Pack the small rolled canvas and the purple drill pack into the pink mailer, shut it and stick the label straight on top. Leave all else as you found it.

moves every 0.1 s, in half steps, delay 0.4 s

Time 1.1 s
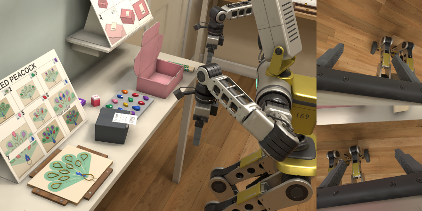C532 R581709691500600500522500598110e646649721 L554701534500600500522500597110e598664480

hold
R500496500 L500496500
R500482500e500482500 L500482500e500482500
R500466500e500464500 L500466500e500466500
R500454500e500456500 L500454500e500456500
R500448500e501456499 L500448500e501450501
R500452500e501456499 L500452500e501454501
R500458500e500458500 L500460500e500458500
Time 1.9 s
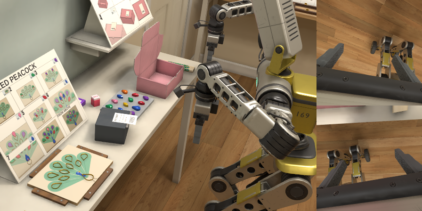C532 R581706691500600500522500598110e646648721 L554698534500600500522500597110e598663480

R500460500e500458500 L500460500e500460500
R500460500e500458500 L500458500e500458500
R500462500e499460501 L500462500e500462500
R500474500e497466503 L500474500e497470497
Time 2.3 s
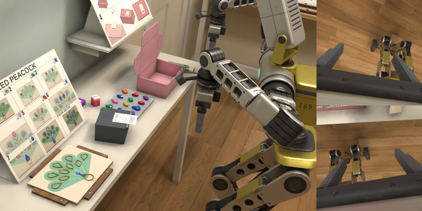C532 R581695691500600500522500598110e646638720 L554688534500600500522500597110e598653481

R500490500
hold
hold
hold
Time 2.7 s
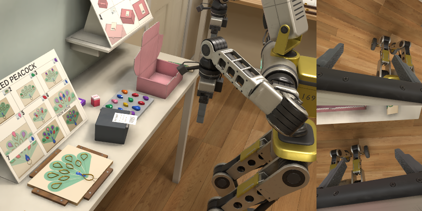C532 R581688691500600500522500598110e646629720 L554680534500600500522500597110e598644480

hold
B501500498
B506500487
B513500471
L497500503 B520499457
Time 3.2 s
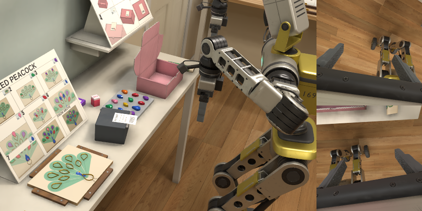C532 R581687691500600500522500598110e646627721 L554679534500600500522500597110e598642480

B522499454
R501500501 L499500501 B517499463
B508500481
R501498499
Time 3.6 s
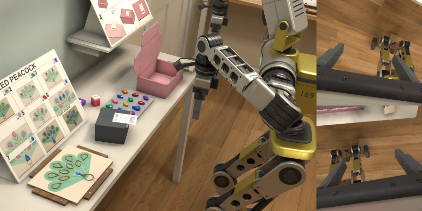C532 R582686693500600500524500597110e649627721 L551679537500600500525500597110e591642483

L503498497
hold
L500500500
hold
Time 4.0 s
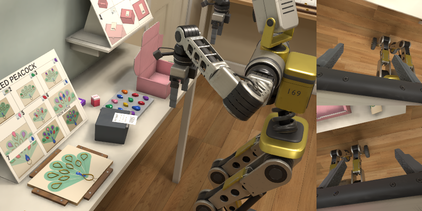C532 R585687702500600500536500593110e655627722 L536679551501600500536500593110e571642491

hold
hold
L496502499501498501500
L486506495504494504500
L473512491507492507500e501528490
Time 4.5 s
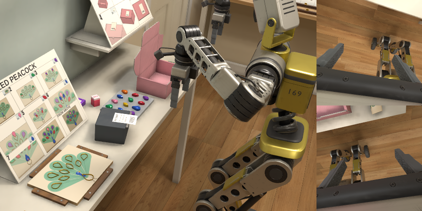C532 R585686702500600500536500593110e655627721 L537679550500600500536500593110e572642490

L462518488511488508500e501540487
L453526485514484511500e500552489
L445534488514484514500
L436540494514484514500
Re501500501 L429548504514484514500e475582506
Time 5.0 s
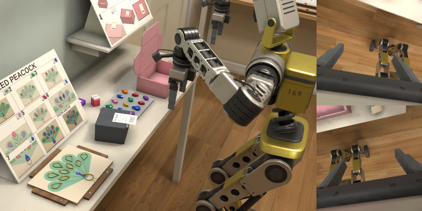C532 R585686702500600500536500593110e655627722 L534680550498600502534499594110e572646489

L424552518516486515500e469584515
L421552538514492517500e455588529
L422552555509496517500e446582542
L423544576506500520500e439570555
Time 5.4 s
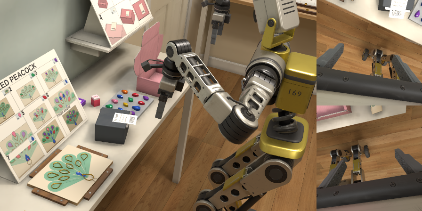C532 R585686702500600500536500593110e655627722 L522687547488598513522490597110e570660487

L428532592505502521500e435558568
L432520604502506524500e435546573
L440506614499510527500e435530579
L451494617496512530500e440512576
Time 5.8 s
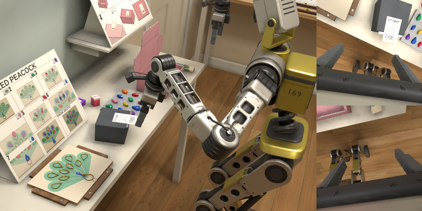C532 R585687702500600500536500593110e655627722 L505699554476595522517482597110e561679494

L462484614495514531500e446502576
L472476604495514528500e454496570
L479472591495512526500e461490566
L486472575495510523500e471488553
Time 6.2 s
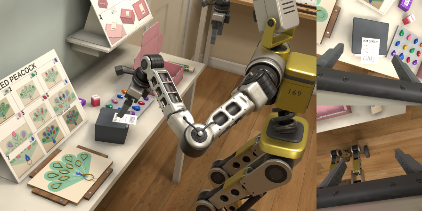C532 R585686702500600500536500593110e655627722 L490704576462589524524484596110e546689510

L492478557496508518500e481490537
L495486537499504513500e489492520
L499492518500502506500e495496511
hold
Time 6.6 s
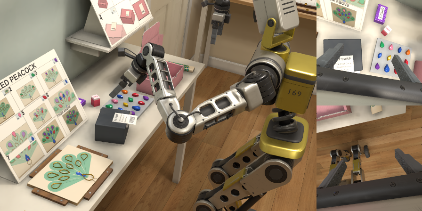C532 R585686702500600500536500593110e655627722 L484700599446581525535495593110e536688525

hold
hold
R499500501
R500500508500502503500
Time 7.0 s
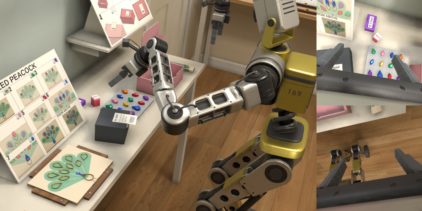C532 R585686702500600500536500593110e655627722 L482696608440576525539500592110e533686531

R499498521500504506500
R498496537499508507500
R498498551499510510500
R501502562499512510500
R501510571497514511500
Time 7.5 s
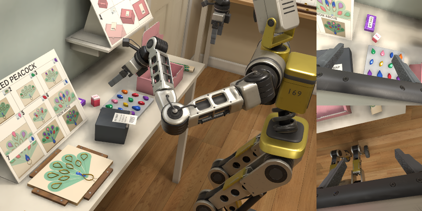C532 R585686702499600500536500593110e655628722 L482696608440576526539500592110e533686531

R501518576497514511500e529568517
R501530576496514510500e520576517
R500542572494512509500
R493554565494510506500e495594517
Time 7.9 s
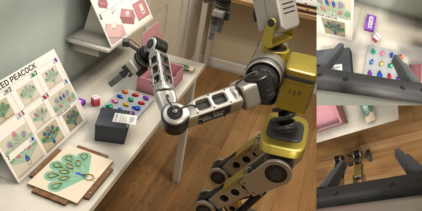C532 R585686713492600499543504590110e660636725 L483696608440576526539500592110e533686531

R484566554493506502500e478596515 Le499502499
R474572539493502499500e463596512
R458574523494496497500e444594509
R449576509497492494500e432584504
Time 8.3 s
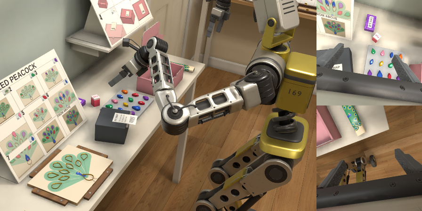C532 R585692729484599496551511585110e665653729 L483696608440576526539500592110e533686531

R441564495500488492500e422568500
R435554484503484491500e415554496
R432542478506482491500e415540493
R435532476508482491500e418528490
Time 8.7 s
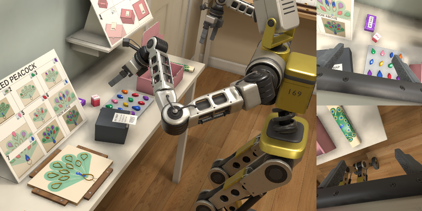C532 R580707738484598491552517584110e657674731 L483696608440576526539500592110e533686531

R440520475511482491500e423518487
R447510477511484491500e432508487
R456504479510486493500e445502488
R466502484507490496500
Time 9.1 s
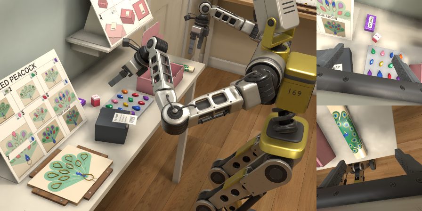C532 R568718736490599490545514588110e639686731 L483696608440576526539500592110e533686531

R477500489506492497500
R489500495
hold
hold
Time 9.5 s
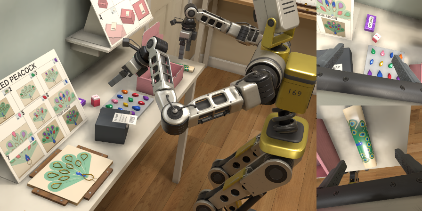C532 R554722730499600497532503595110e623689728 L483696608440576526539500592110e533686531

R496510501501500501466 L490508504500500500466
R489524503e501498501 L478516509
R483542503e499494501 L462532516
R485552504499502501500e496508496 L448544522
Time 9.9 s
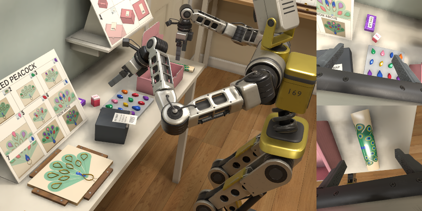C532 R551722729501600500529500596110e619689727 L483696608440576526539500592110e533686531

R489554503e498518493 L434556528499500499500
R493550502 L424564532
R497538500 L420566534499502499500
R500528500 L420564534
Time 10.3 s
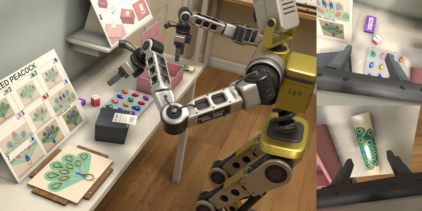C532 R549727729500600501529499596076e619688727 L478700610440576526539500592076e532687533

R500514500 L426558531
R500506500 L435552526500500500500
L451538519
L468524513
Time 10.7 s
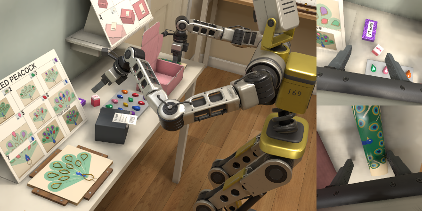C532 R547738729500600500530500596076e619692725 L462713616441577525540500592076e531690543

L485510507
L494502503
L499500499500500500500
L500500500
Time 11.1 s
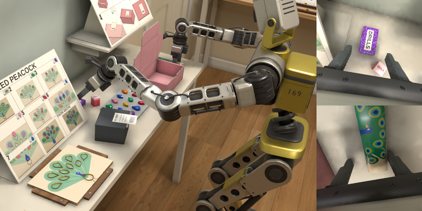C532 R547740730499600500530500596076e619693725 L448725622442578525540500592076e530689557

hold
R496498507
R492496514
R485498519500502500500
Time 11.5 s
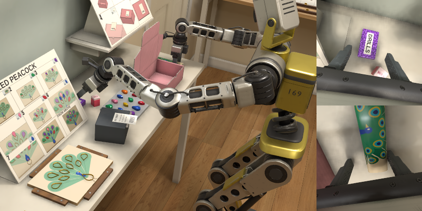C532 R547740729499600500530500596076e619693725 L446726623442577525540500592076e530689559

R481500523501506499500
R478502520501508499500
R480502514500508500500
R490502507
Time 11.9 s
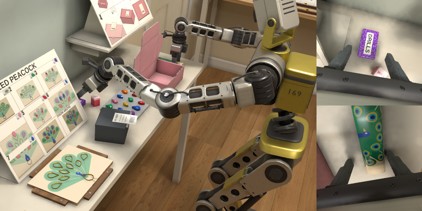C532 R546739732500600500530500595076e618692725 L446726623442577525540500592076e530689559

R497502503
hold
hold
R500500500501500499460
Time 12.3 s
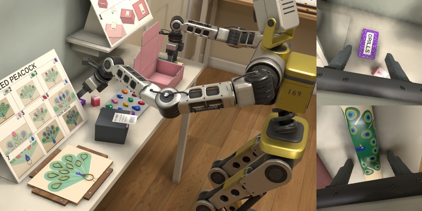C532 R542740735500600500535500594076e613692723 L446726623442577525540500592076e530689559

R500500500501500499460
R499498499500500500460
R500498500499500501460
R500498500500500500490
R500492500500500500490
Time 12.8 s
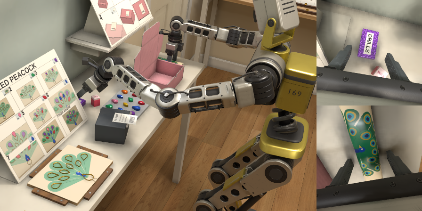C532 R542740736500600500535500594075e612692723 L446726623442577525540500592076e530689559

R499482499500500500490
R501466501
R506454500500498500500
R517450497500490500500
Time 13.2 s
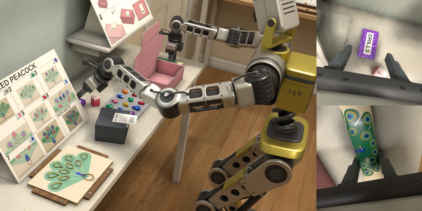C532 R542740736500600500535500594043e612692723 L446726623442577525540500592076e530689559

R531450497500484500500
R544458495500476500500
R551470491500468500500
R549476484500464500500
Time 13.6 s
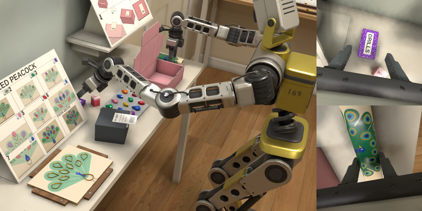C532 R542735736500600500535500594043e612689724 L446726623442577525540500592076e530689559

R544478481499464499500
R532482475499462499500
R522484471499462499500
R512484467500462500500e509484506
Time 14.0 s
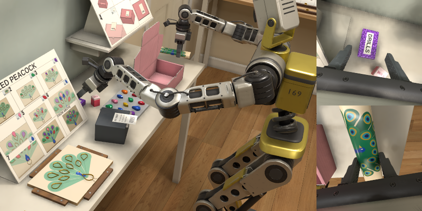C532 R549725734500600501521499598043e621687728 L446726623442577525540500592076e530689559

R504486465500462500500e504476507
R495488462500464500500e492482503
R488490458500464500500e484494499
R484492454500462500500e477490498
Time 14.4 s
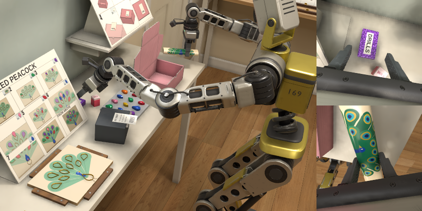C532 R558720729500600500489500599043e627685730 L446726623442577525540500592076e530689559

R477492452500462500500e469490495
R471494450500462500500e463494492
R467496445499462499500e459490491
R464498445500462500500e456492488
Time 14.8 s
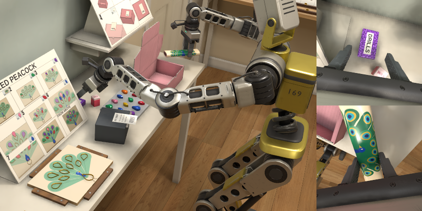C532 R557717721500600501461499592043e626682731 L446726623442577525540500592076e530689559

R460500444499464501500e450496482
R457502441499464501500e449490481
R455502440500462500500e444488477
R457502444500464500500e447496474
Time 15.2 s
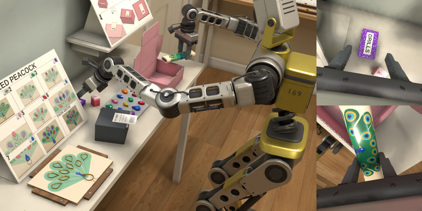C532 R551716709500600501436500577043e618679729 L446726623442577525540500592076e530689559

R458502448500470500500e451498472
R467502460499476501500
R477502472500484503500
R490502487501492501500
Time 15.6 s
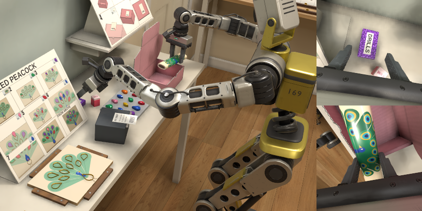C532 R542716697500600500417500556043e607677725 L446726623442577525540500592076e530689559

hold
hold
R500510500 L496510501
R500524500499500499500 L492522503
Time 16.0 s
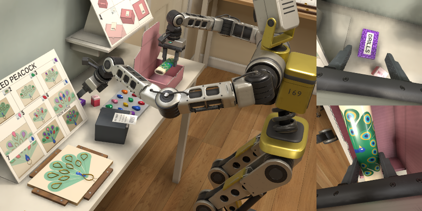C532 R535717688500600500409500541043e598677720 L446726623442577525540500592076e530689559

R500544500 L486536506
R500558500 L482542507
R500564500 L478538509
R501558501 L478530509
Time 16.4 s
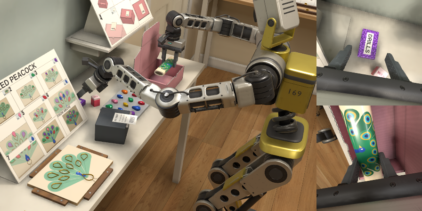C532 R535718687499600501408499539043e598678719 L446727623442577525540500592076e530689560

R501546501 L485520507
R500536500 L490512504
R500526500 L494504500
R500518500
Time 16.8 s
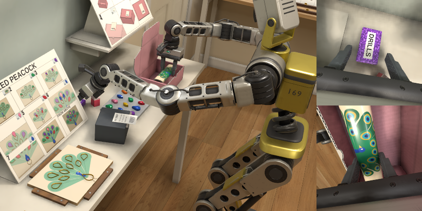C532 R535727687500600500408500539043e599683719 L443734624442578525540500592076e531689566

R500510500
hold
hold
R500500500500500500511
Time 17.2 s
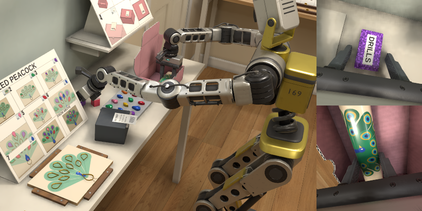C532 R535737687500600500408500539043e600686718 L439738626442577525540500592076e531688572

hold
hold
hold
hold
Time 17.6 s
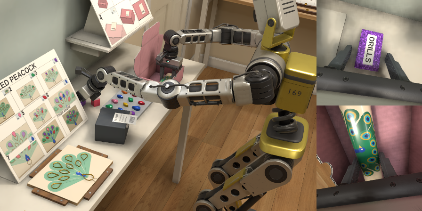C532 R535739687500600500408500539043e600687718 L439738626442577525540500592076e531688572

hold
L500500500500500500460
L500500500500500500460
L500500500500500500460
L500500500500500500490
R500496500 L500496500500500500490
R500486500 L500488500500498500490
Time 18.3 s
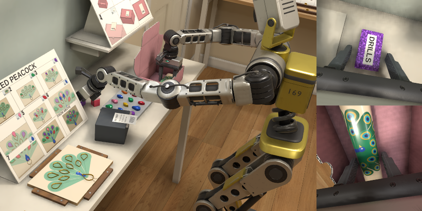C532 R535739687500600500408500539054e600687718 L439738626442577525540500592071e531688572

R500466500 L501474501
R500448500 L504458501499500499500
R503434506499500499500 L516448501500500497500
R505426518 L533444501500500497500
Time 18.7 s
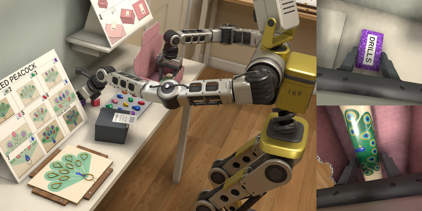C532 R535739687500600500408500539054e600687718 L439738626442578525540500592049e531688572

R509428537497500500500 L555450501499500496500
R515438556 L579460502497500492500
R520450577497500500500e537470528 L598468503496500490500
R518456590496500501500e540468528 L606474505496500490500
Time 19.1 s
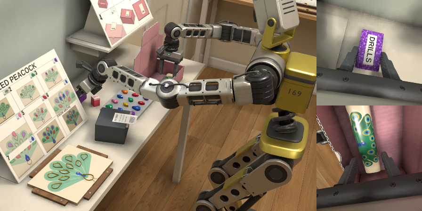C532 R535728688500600500408500539054e599683719 L441730626443578525539500592049e530686568

R513456596496500501482 L609478508496500490500
R506456598496500501500 L609482514496500487500
R490456591496500501500 L609486519496500487500
R472456581494500503500 L608488527496498487500
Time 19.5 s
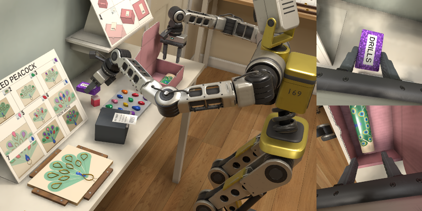C532 R538714700500600498408501539054e604676724 L457720626446581523539500592049e529687556

R460460561496500504500 L605490535494498489500
R457466542497500503500 L603490544496500490500
R464476523499500501500 L597492555497500489500
R475488509499500501500 L590494565497500489500e500482566
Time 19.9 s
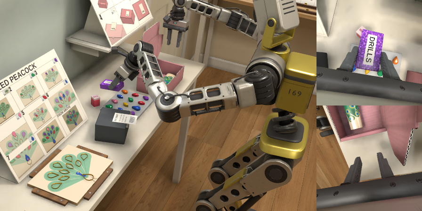C532 R539705720498600494408501539036e609671727 L480716629452585520539500592049e529688552

R486498503 L582496574497500492500e498462571
R494500500 L572496581496500493500e506462581
L561496590497500494500
L552496595500500494500
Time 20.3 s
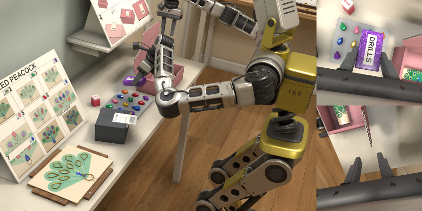C532 R531697730497599490408501538036e600665722 L502713638459589517538500592049e529688560

L544496598500500494500
L534496600
L525496589499502499500
L517496569
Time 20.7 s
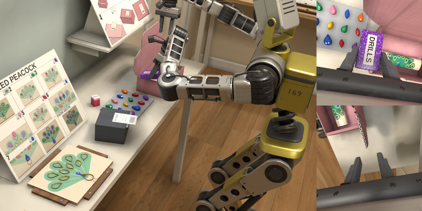C532 R529697731496599489408501538036e598664721 L517713652463592515538501593049e531681578

L509498545
L502498524503500500500
L499500510
hold
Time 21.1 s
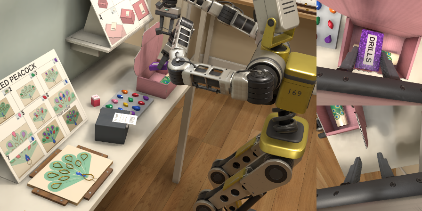C532 R529697731496599490408500538036e598664721 L526712676466593513538501593049e540676598

hold
L499510501
L496522501e504518501
L492542503499502501500
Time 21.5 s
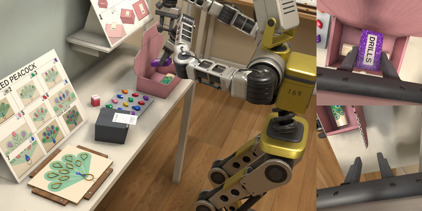C532 R529697731496599490408500538036e598664721 L527712682467593514538500593049e544674604

L490558504
L490562504
L490556504
L494546503
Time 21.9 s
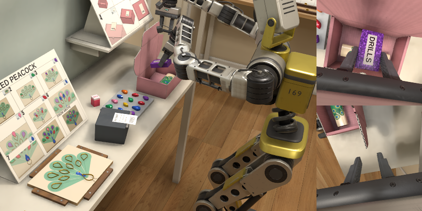C532 R529697731496599490408500538036e598664721 L527713683467593514538500593049e545676604

L497536500
L497526500
L497520500
L500512500
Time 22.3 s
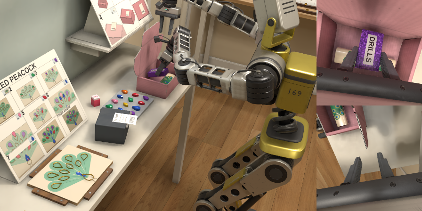C532 R529697731496599490408500538036e598664721 L525727684466593513539501592049e546681604

hold
hold
L500502500500500500517
hold
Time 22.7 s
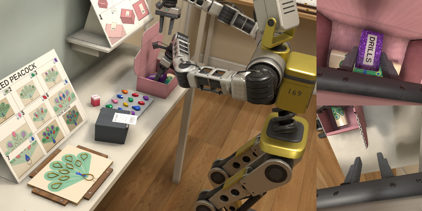C532 R529697731496599490408500538036e598664721 L524733684466593514539501592049e547684604

hold
hold
hold
hold
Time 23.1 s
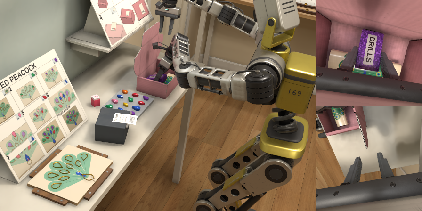C532 R529697731496599490408500538036e598664721 L524734684466593514539500592057e547684604

L501490499
L504476499
L507456498
L508442494501498499500
L507434487503496497500e486480492
L504434479503492494500e483480486
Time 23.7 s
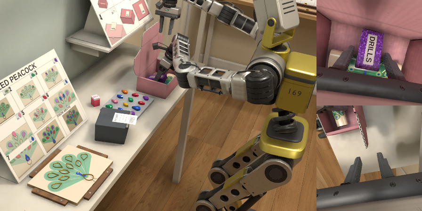C532 R529697731496599490408500538036e598664721 L524733684466593514539501592066e547684604

L495444465504486490500e477488475
L486460451505480486500
L478476442507474482500
L475486440507472479500
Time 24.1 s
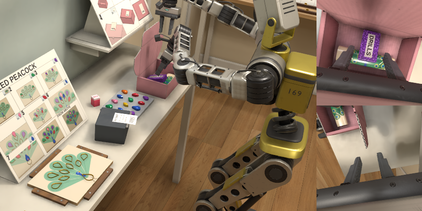C532 R529697731496599490408500538036e598664721 L526723683467593514538499593066e544680603

L474490441507470479500
L475490445508470480500
L474490450510470479500e477502452
L474490452508470477500e479498452
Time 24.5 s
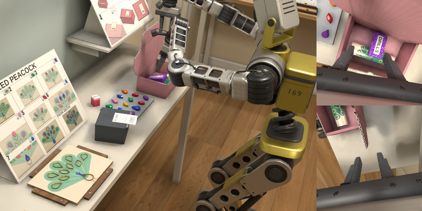C532 R529697731496599490408500538036e598664721 L523712672474596514523492597066e538678595

L474490455508470477500
L475490459508470480470e487500459
L474492464508470480500e488498463
L475490468510470479500
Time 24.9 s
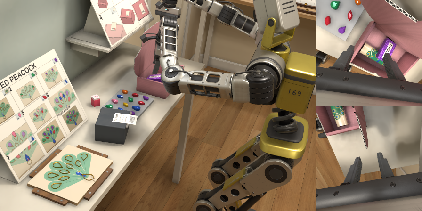C532 R529697731496599490408500538036e598664721 L518710660486598516499484599066e533680584

L475492471508470477500
L474492472507470479500
L476490476508470480500
L476490479510470479500
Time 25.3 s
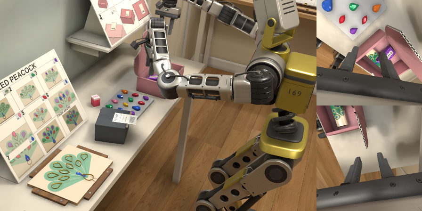C532 R529697731496599490408500538036e598664721 L512707651498598521474480594036e530680575

L474490483510470479500
L476492488508470480500
L476490493508470480500
L476490496510470479500
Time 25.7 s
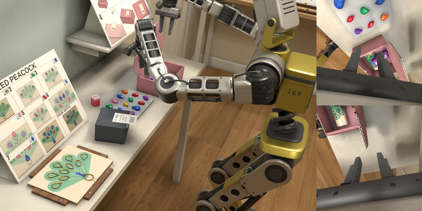C532 R529697731496599490408500538036e598664721 L507705645508596528450480584036e529681570

L476490502510470479500
L477490506508470480500
R497502497 L479490513508472480500
R494504492 L482492519507474482500
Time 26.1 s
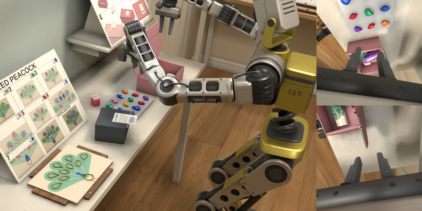C532 R529697731496599490408500538036e598664721 L501703642516592537429485569036e528682567

R493510485 L486498523505478486500
R490516479 L495502528505484489500
R490522476 L505512532503490494500
R490526476503500500500 L509518534501496499500
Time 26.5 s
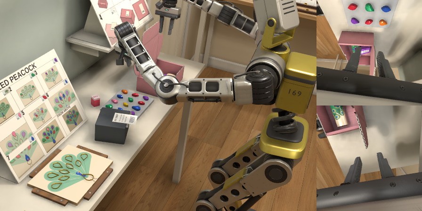C532 R529697731496599490408500538036e598664721 L497701643520587546415492553036e528681568

R491522480 L510518530
R494516486500500500500 L509514522
L507510515
R499502499 L504506510
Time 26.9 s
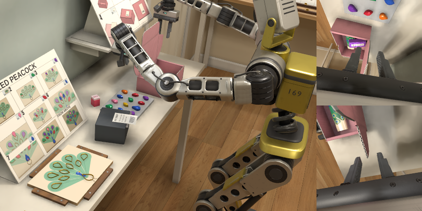C532 R527700726496599490408500538036e597666720 L495702650522582552408500539036e529681572

hold
hold
hold
R500500500500500500464 L500500500500500500464
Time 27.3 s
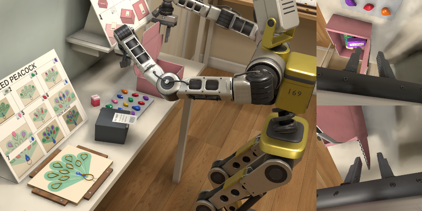C532 R525704723496599491408500538036e596668720 L497705655522582553408500539036e530682575

hold
hold
hold
R501500499500506500500 L503500500500494500500
R506500497500512500500 L504500499500488500500e503520489
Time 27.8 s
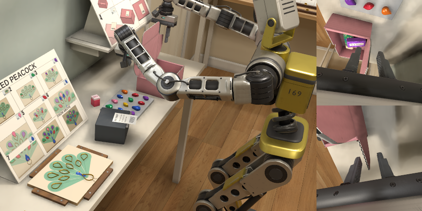C532 R525704723496599491408500538034e596668719 L497705655522582553408500539031e530682575

R508500494500522500500 L508500497500478500500
R513500493500532500500 L514500497500470500500
R515500490500536500500 L517500497500464500500
R515500490500538500500e523502514 L517500497500462500500
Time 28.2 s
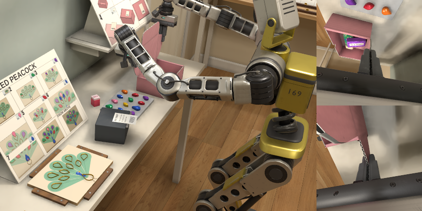C532 R525704723496599491408500540002e597668720 L497705655521582553407500537002e530683574

R513500490499538499500 L516500498500462500500
R511500489499538499500 L516500501500462500500
R510500487500538500500 L516500501500462500500
R511500486500538500500 L517500503500462500500
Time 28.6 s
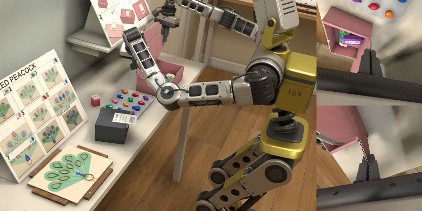C532 R528704722494599492419499558002e600670722 L500705654510582556401500517002e531689569

R511500486499538499500 L516500504500462500500e509518503
R508500486499538499500 L514500505500462500500
R507500484499538499500 L516500507500462500500
R507500484500538500500 L516500507500462500500
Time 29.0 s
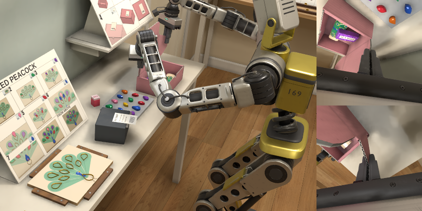C532 R530704719491599494439499579002e604671724 L503705654493582557401500488002e532694564

R504500484500538500500 L514500508500464500500
R504500484499538499500 L513500510500464500500
R503500483500538500500 L513500510500462500500
R503500483500538500500 L514500511500462500500e496480521
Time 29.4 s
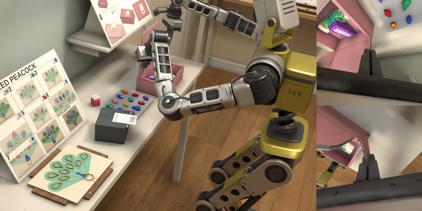C532 R532704716490599496460500592002e606672725 L506705655479582553407500463002e533697566

R500500483500538500500 L514500511501462501500e489464517
R500500483500538503500 L511502511503462503500e489460520
R503504483500536506500 L513502513503464506500e492462523
R503504483502536510500 L514504511506466508500e493462521
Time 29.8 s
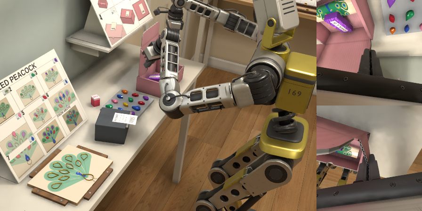C532 R533704713489599499492500600002e606673725 L510705657463582544423500436002e535697571

R505506483503534514500 L514508508507468513500e496468518
R508510483505530518500 L517510505510470518500e499478518
R511514486507522524500e536510515 L517514503512476522500e500486511
R514518488509514528500 L517516500513486527500e499490504
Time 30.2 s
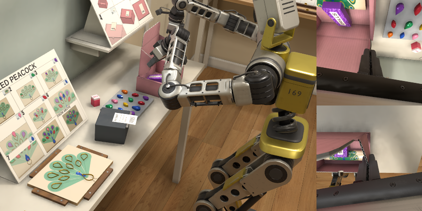C532 R533704709487599503520500598002e606674725 L513705660450580533444500417002e533689576

R515518490510508530500 L515518496513494529500e496490496
R515520493510502527500 L514520494512498528500e496486499
R513520496510500527500 L511518494510498527500e499488504
R513520496509500525500 L511520497510500527500e499478510
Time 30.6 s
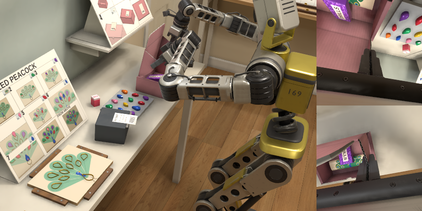C532 R535706705474596511541500591002e612676727 L516708661434571526464501407002e532684579

R511522497509500525500 L511520497510500527500e499450524
R510522496510500524500 L508520497510498527500e505430541
R510522496510500524500 L507520498512498525500e516432555
R508522497510500524500 L506520497512500525500e524446559
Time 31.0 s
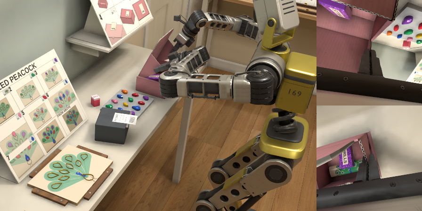C532 R538710704454587520543502590002e622679730 L519712660420552530466502406002e531681579

R506520497509500522500 L504518496509500522500e526466553
R506516497506500517500 L503514497507498518500e523484542
R504510499503500511500 L501508499504498513500e516494527
Le509498514
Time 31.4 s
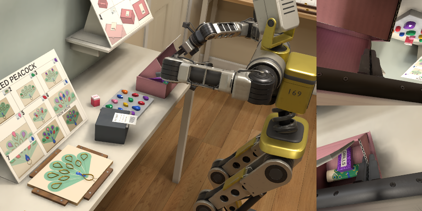C532 R540714703440576526543503590002e631682731 L521715660412535533465503406002e532669586

R500502500500500500500
hold
hold
R501500499499500499520 L500500500
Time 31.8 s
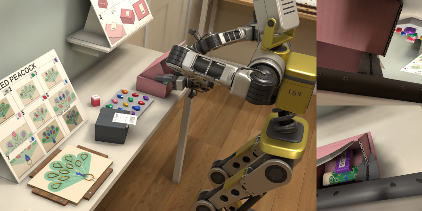C532 R541718702428563531542504591002e636685731 L522719659408518535465504407002e537664595

R501500499
hold
hold
R503496500
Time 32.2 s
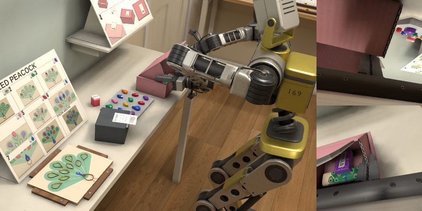C532 R541718702428563531542504591002e636684731 L522719659408517535465504406002e538664596

R511490497
R521480493
R532472487
R534470485500494497500
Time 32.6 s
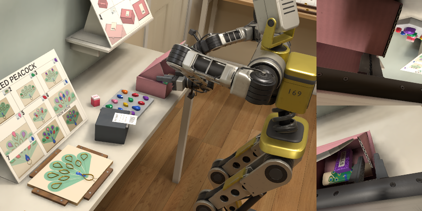C532 R541718702429563530542504591022e636684731 L522719659408518535465504406002e538664596

R525474491501484490500
R518480495501476484500
R514484500501472482500
R510484501501468482500
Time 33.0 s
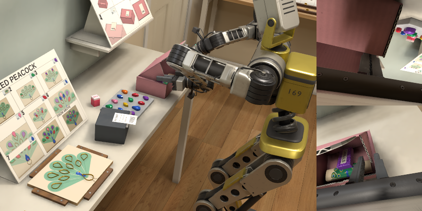C532 R546714700429563530542504591022e639682732 L522719659408518535465504406002e538664596

R509484503500468480500
R511484503501468479500
R511484503503468480500
R511484503503468480500
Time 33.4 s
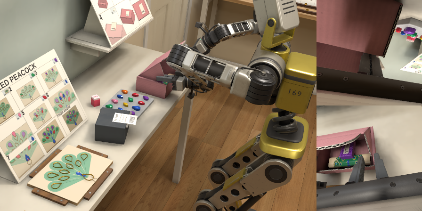C532 R550710699431569522530500595022e645676733 L522719659408518535465504406002e538664596

R510484504501468479500
R509484503501468479500
R509482503500468480500
R509482506501468479500
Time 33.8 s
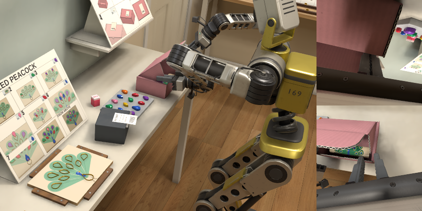C532 R553706700440580505503496600022e648672733 L522719659408518535465504406002e538664596

R507480504503468480500
R504480504503468480500
R504480504503468480500
R500478503501468479500
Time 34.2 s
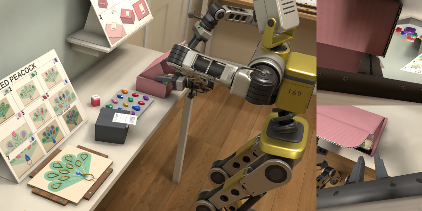C532 R555702700453588492478497598022e645671733 L522719659408518535465504406002e538664596

R497478503501468479500e446492495
R492478500503468480540e440486492
R487480496503468480540
R480480492503468480540
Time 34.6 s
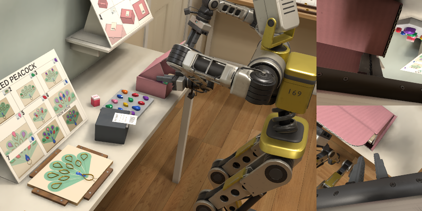C532 R556698701470594484455501589022e636671733 L522719659408518535465504406002e538664596

R471480486503468480540e429470481
R463484478501468479540
R453486471503470480511e422450463
R443492464503470480500e419440452
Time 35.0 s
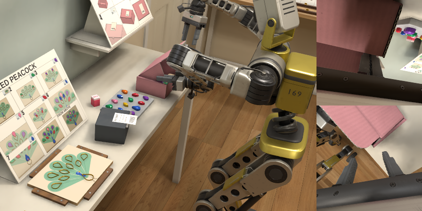C532 R555693701487597480437508578058e623669732 L522719659408518535465504406002e538664596

R436494457501468482500e411440436
R433502449501468482500e410448421
R431508447503470483500e411456405
R444520454501476487500e428472413
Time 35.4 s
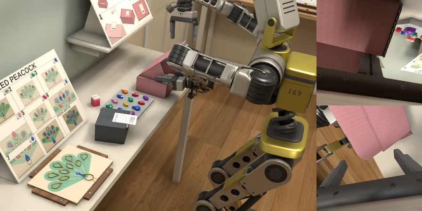C532 R547689697510598480421520558106e606661725 L522719659408518535465504406002e538664596

R464536468501486493500e455492443
R486548483500494497500e481508479
R503552491
R510548496
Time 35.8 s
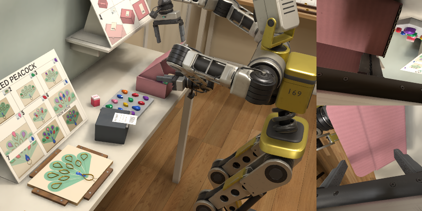C532 R534689688526595485414530541106e586650708 L522719659408518535465504406002e538664596

R508546500
R503546503501500501487
R494546506
R486544509
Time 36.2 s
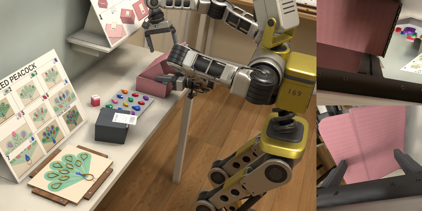C532 R528698681534593488412536532107e581650701 L522719659408518535465503406002e538664596

R483540509
R483532509
R485528507
R489522506
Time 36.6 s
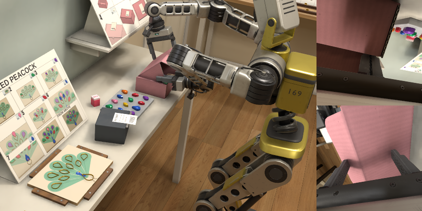C532 R529706681535593488413537531095e581654703 L522719659408517534466503406002e538664596

hold
hold
hold
L501498501503502500511
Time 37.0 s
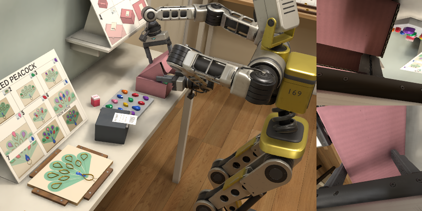C532 R526711683534593488412536532094e578658700 L522719659407517534466503406002e538664596

hold
hold
hold
L500502500
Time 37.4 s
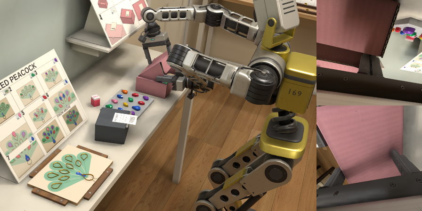C532 R526712683534593488412536532095e578658700 L522719659408518534466503406002e538664596

L510500496
L522498491
L532496490
L537494488e510488515
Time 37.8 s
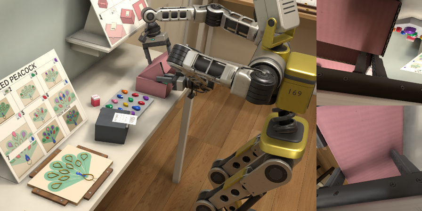C532 R526713683533594488412535532094e578658700 L522719659408517535465504406013e538664596

L531494488e513480518
L522496488500500500500e512484514
Re503498500 L507500482
L492498470
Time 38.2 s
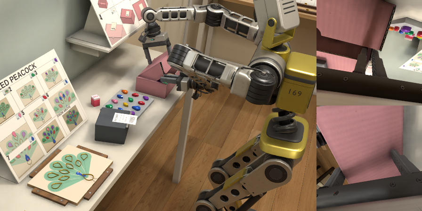C532 R526713683533594488412535532095e578658700 L528718657408517535465504406013e538664597

R501512501501502504500 L479498452499500496500
R503518500504502510500 L471494441497498492500e475466454
R504524501507502515500 L467488445496498487500e482444455
R504528501507502518500 L468486455494496483500e484442451
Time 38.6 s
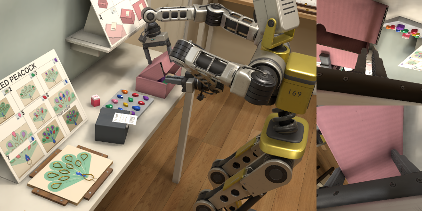C532 R525713683533594488412535532095e578658700 L531717653408517535465504406013e540661599

R504530501507502521500 L470484462493496479500
R504530501507502521500 L473486468494496480500
R504530501506500520500 L481490479496498487500
R504530501506500520500 L491496489497498492500
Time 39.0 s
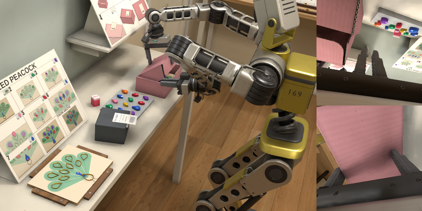C532 R526714683524597492409525533095e582656704 L526715641409525534466504406013e536654591

R504530501507500518500 L496498496
R504528501507502518500 L497500500
R504526501506502514500
R504522501503500508500
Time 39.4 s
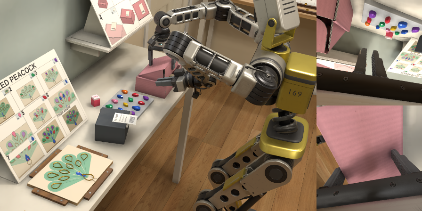C532 R527717682509600497407509535095e588655712 L521712636412536531468505405013e532645579

hold
hold
hold
hold
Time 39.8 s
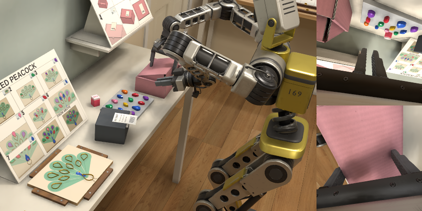C532 R527721682491599504407490535095e593655716 L521712635412538530469505405013e532645578

hold
L499502501
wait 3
R506510500499500496515 L496500496496502501531
R510508498 L494500489490504502500
R514502497 L491498478483508500500
R525496494 L490498468476510502500
R541482487499500496500 L487496459472512503500e507462470
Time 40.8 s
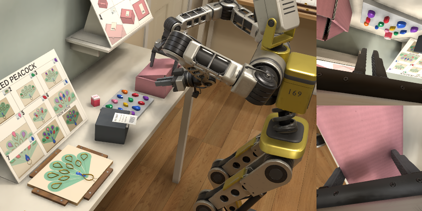C532 R527721682489599504407488535095e594655717 L521712635412537530469505405013e532645578

R551468482497500494500 L487496454467512502500e511456469
R549472481 L486494451465514502500e514456466
R542488485499500496500 L484496451463514503500e512458464
R530512490 L482496452466514503500e511468460
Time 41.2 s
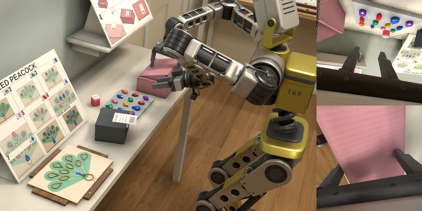C532 R531722681490599504407490535110e596655718 L519712631413540530464493407044e532641574

R518530493 L485496452466514503500e503484445
R510538496 L486496451465514502500e497498431
R508538497 L484496451465512502500e497506428
R504530499 L484494451466512503500e502506426
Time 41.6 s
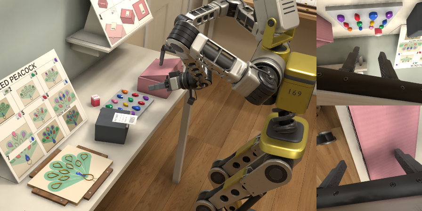C532 R541717678493600502406493535110e601652721 L516711620416546528455469416044e535631566

R504524499 L484494451465514505500e504506426
L484496451463514503500e506510428
L484496451465514502500e512512428
R504504499 L484496451465514502500e516514429
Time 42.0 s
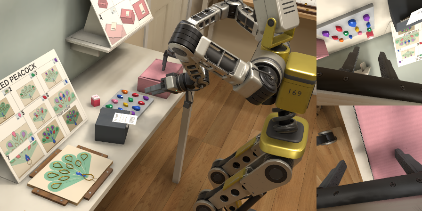C532 R543723677493600502407492535110e601655722 L512710610417551524448448432044e535629552

R503494500 L484494451465514502500e517518430
R494478503 L484494451465514505500e519520432
R479460507499500496460 L484494451465514505500e520522439
R458450515498500493460 L484496451465514502500e525520440
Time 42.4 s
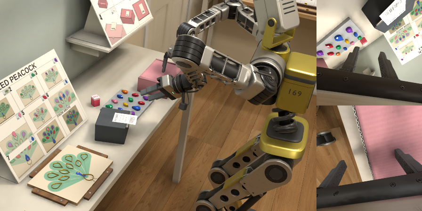C532 R543724677491600503407491535110e601655722 L509709599418554519443431454044e537631536

R440446522498500493460 L484494454467514502500e526520447
R427450527498500493460 L487494462472512503500e522520454
R420454528497500494460 L491496469477508503500e516522466
R430462527497500494471 L494498480487504502500e511520474
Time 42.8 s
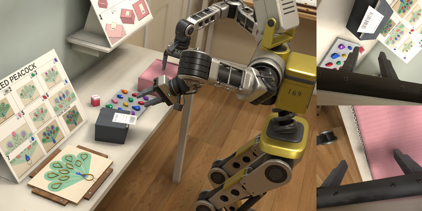C532 R542720678494600502406494535089e600654721 L506707588419557513442421480044e541636522

R447472521499500496500 L497500492494502500500e504514487
R468482513 L499500499e500508494
R483492506 L499500499
hold
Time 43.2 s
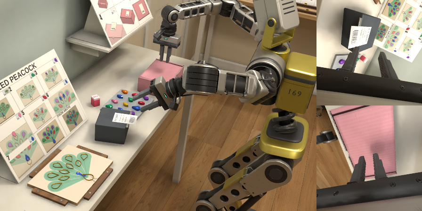C532 R527709683500600500406500535018e592651714 L503706579419558508442418503044e546640511

R499500501 L500500500
hold
hold
hold
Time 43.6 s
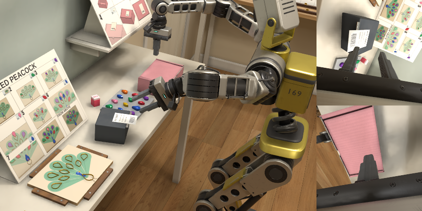C532 R519705686502600499406502535000e586650708 L502706578419558508443418505044e546642509

hold
hold
L501500499
hold
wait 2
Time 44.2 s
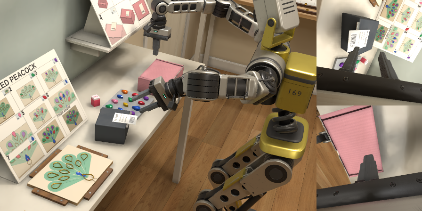C532 R519705686502600499406502535000e586650709 L502706578419558508443418505044e546642509

L503510500
L506522500e492520500
L510538501e484540502
L511548500499500501500e482552502
L507548498e486548497
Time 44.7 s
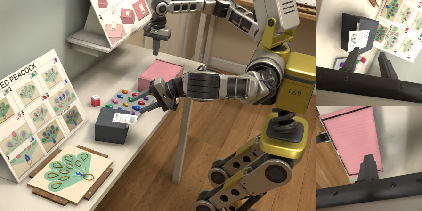C532 R519705686502600499406502535000e586650709 L502706578419558508443418505044e547642509

L500540500e490540499
L490524502e496528496
L482512502
L479506502
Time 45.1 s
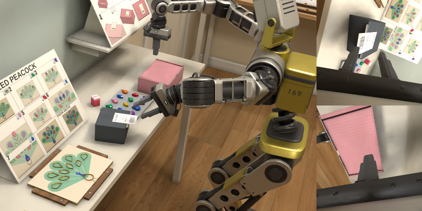C532 R519705686502600499406502535000e586650709 L504712578419558508443418505044e543650510

L480504503e500508497
L484504502e503514491
L492502500e503512494
hold
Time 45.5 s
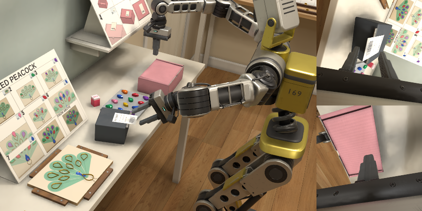C532 R519705686501600499406502535000e586650709 L502720578418557507443418506044e542656509

hold
hold
L500500500500500500460
L500500500500500500460
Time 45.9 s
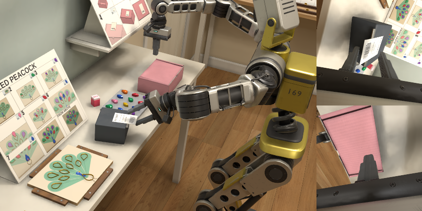C532 R519705686502600499406502535000e586650709 L499720578418557507443418506044e542658509

L497498500501500501472
L497502500
L497500500
L497494500
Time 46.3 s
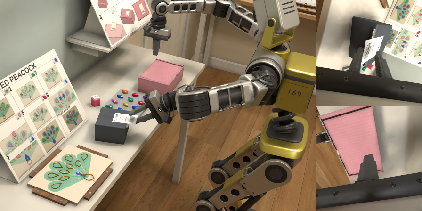C532 R519705686501600499406502535000e586650709 L499720578419557507443418506011e542659509

L497482500e508506489
L497470500e512506481
L500464500500502500500
L500454500
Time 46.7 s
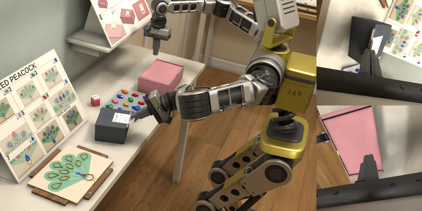C532 R519705686502600499406502535000e586650709 L499720578418557508443418505000e543659509

L501452504
L503456511501500501500
L509466531503502503500
L516478552501504504500
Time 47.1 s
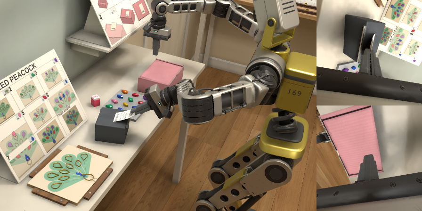C532 R518705686502600499406502535000e586650709 L499714578418557508443418506000e545659506

L524492573502506507500e447478577
L528502591502506510500
L533506601502508510500e440486625
L534510606502508510500e448492628
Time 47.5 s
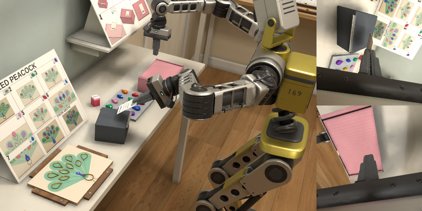C532 R519705686502600499406502535000e586650709 L500705583418556510444417505000e545656507

L536510604502508510500e462504631
L536510604503508511500e474514625
L537508605504508510500e489504629
L537508605503508508500e508480636
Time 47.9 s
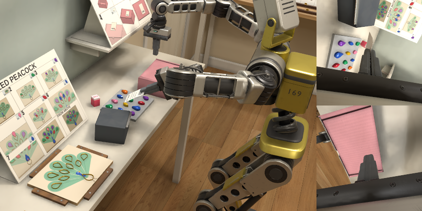C532 R518705686502600499406502535000e586650709 L507705603415550515450413507000e532652528

L534508606502508510500e525470638
R500500500 L534508606502510510500e536474627
L536508604502510510500e543490617
L537508605503508511500e541508601
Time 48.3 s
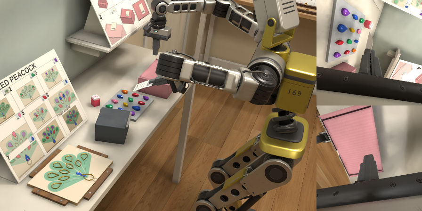C532 R518705686502600499406502535000e586650709 L515707626412543521457410508000e527653556

L537510605503508508500e542526591
L537510605503510508500
L536508598502510510500
L531508589502508510500e539536555
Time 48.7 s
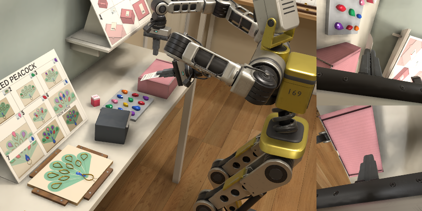C532 R518705686502600499406502535000e586650708 L522709649410536526466407509000e534648584

L524506570502506507500e532532539
L515504548501504504500
L508500527
L504500510
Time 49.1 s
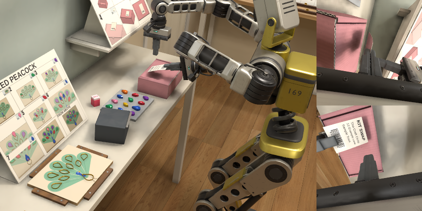C532 R518705686502600499406502535000e586650708 L530711671410529532473404509000e543654603

L501502501500502500500
hold
hold
hold
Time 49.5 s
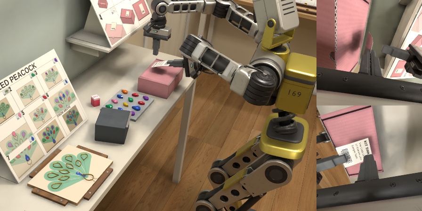C532 R519705686502600499406502535000e586650708 L533711680410526534476403509000e549659610

R501508499 L501504501
R501520499 L504508501500498500500
R504536499 L506518503
R508546497501502501500e504512510 L504524501e503524506
R508550497 L503526500e500530503
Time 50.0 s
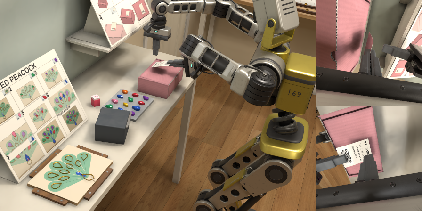C532 R518705686502600499406502535000e586650708 L533712680410526535476403509000e549659610

R507546496 L501524499e499524501
R506540497e500514503 L500516500e500516500
R503528500e500512503 L500506500e500508500
R500524500e499514501
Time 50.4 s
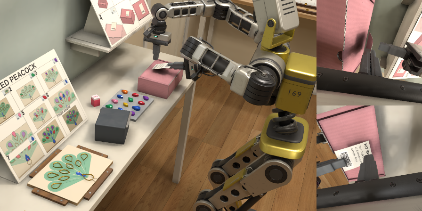C532 R519712686501600500406501535000e587653710 L534715681409526534476403509000e550663611

R500522500e501510501
R500514500
R500508500
R500510500
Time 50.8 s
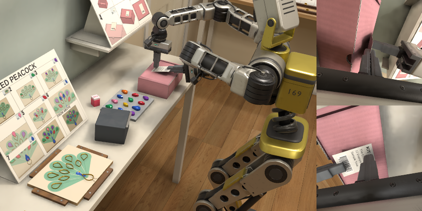C532 R521720685501600500406501535000e587656711 L534719680409526534476403509000e550666611

R500510500500500500500
hold
hold
L501500501500498500512
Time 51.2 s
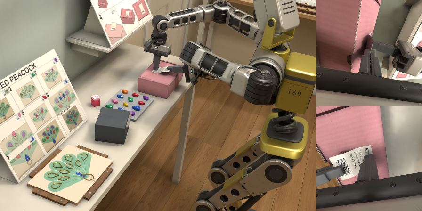C532 R521723685501600500407501535000e587657711 L534719680410526534476403509000e550666611

hold
L500500500
hold
L501500499
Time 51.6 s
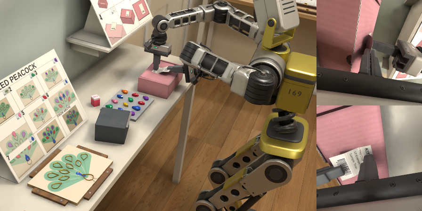C532 R521723685500600500407500536000e587657711 L534719680410526534476403509000e550666610

L504498499
L513496496
L520494491
L525492485e497502497
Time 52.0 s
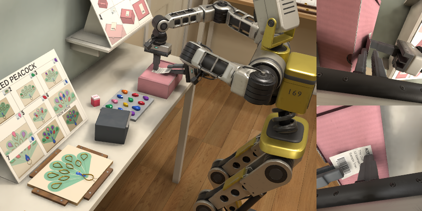C532 R520723685500600500407500536000e587657711 L534719680409526533476403509012e550667611

L528488474
R504504499 L521482456500500500540
R508496497500500500500 L506472439500502500540
R518490493 L486468422500500500536e463452458
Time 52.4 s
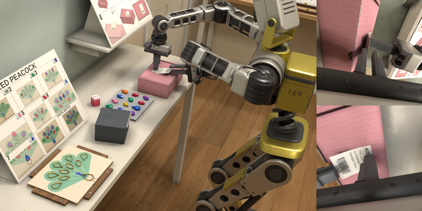C532 R520723685500600500407500536000e587657711 L537718679409526533476403509012e551666611

R532486487 L469464414e470420454
R535496487 L459462410e475410448
R525512491 L456462410e485406444
R510518496 L462468421e498412453
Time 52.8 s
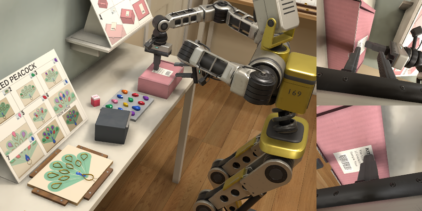C532 R521723685500600500406500535000e588657711 L541714672410526534476403509039e547663607

R504522499 L472478442e502440466
R501518501 L482486466e498466476
L491496486
hold
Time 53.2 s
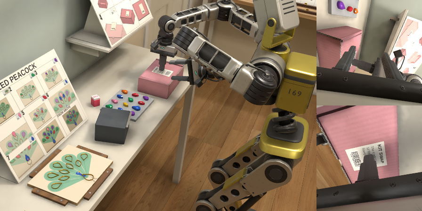C532 R527721683500600500407500536000e591656715 L535706654410526534476403509059e541645596

L497502500
R503512500 L497502500499500499500
R503500500
R515492496 L499500501
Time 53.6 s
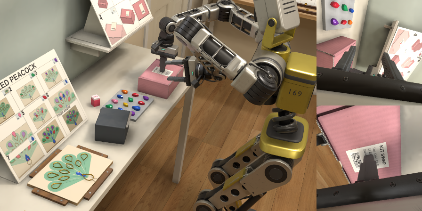C532 R528723682499600500407499536000e591656715 L530702643410526534476403509059e541636591

R531484488
R535490487
R527506490
R513518496
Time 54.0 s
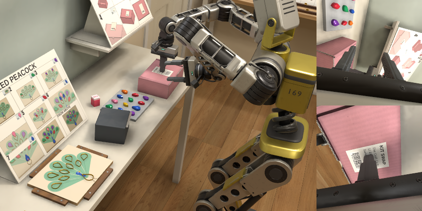C532 R528723682500600500407500536000e591656715 L530702643410526534475404509059e541636591

R504522499
R501518499
hold
R501516499
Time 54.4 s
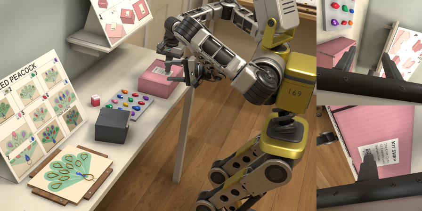C532 R534721680500600500407500536000e595655718 L530702643410526534475404509059e541636590

hold
hold
hold
hold
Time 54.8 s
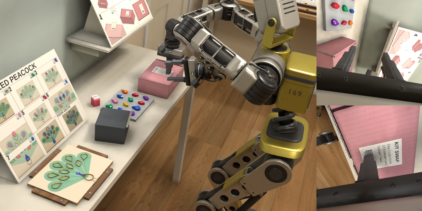C532 R535723680499600500407499536000e595656718 L530702643410526534475404509059e541636591

hold
L496500501
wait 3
R501508499
R501498501
R503476503
R504452510500500500540e513472504
R509434522500500500540
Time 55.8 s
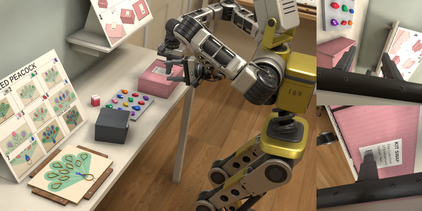C532 R535723680499600500407499536000e595656718 L530702643410526534475404509059e541636590

R513424538500500500540
R518422551500500500540
R522426555
R519440546
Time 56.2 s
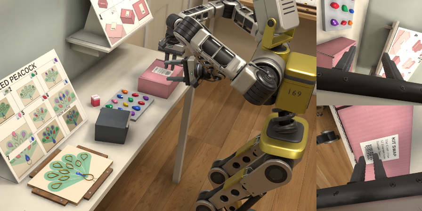C532 R536716681500600500407500536034e596654718 L529702643410526534475404509059e541636590

R513456535
R507476521
R503490511e506488500
Re503492500
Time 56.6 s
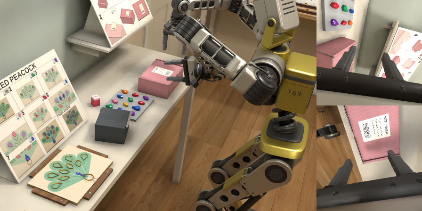C532 R540700692500600500407500536080e604648722 L529702643410526534475404509059e541636590

hold
hold
hold
hold
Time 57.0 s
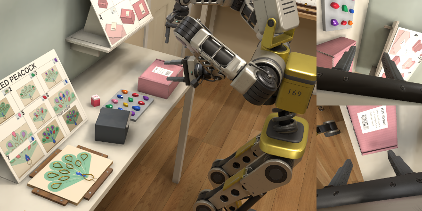C532 R541695696500600500407500536080e608646723 L529702643410526534475404509059e541636590

hold
hold
hold
hold
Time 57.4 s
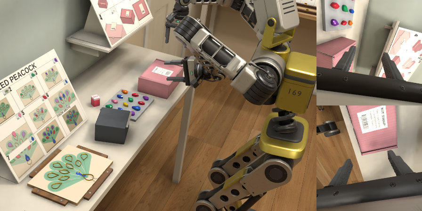C532 R541695696500600500407500536080e608645723 L529702643410526534475404509059e541636590

hold
hold
hold
hold
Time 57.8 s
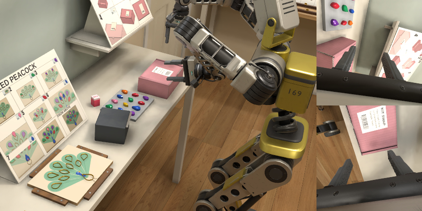C532 R541695696500600500407500536080e608645723 L529702643410526534475404509059e541636590

done
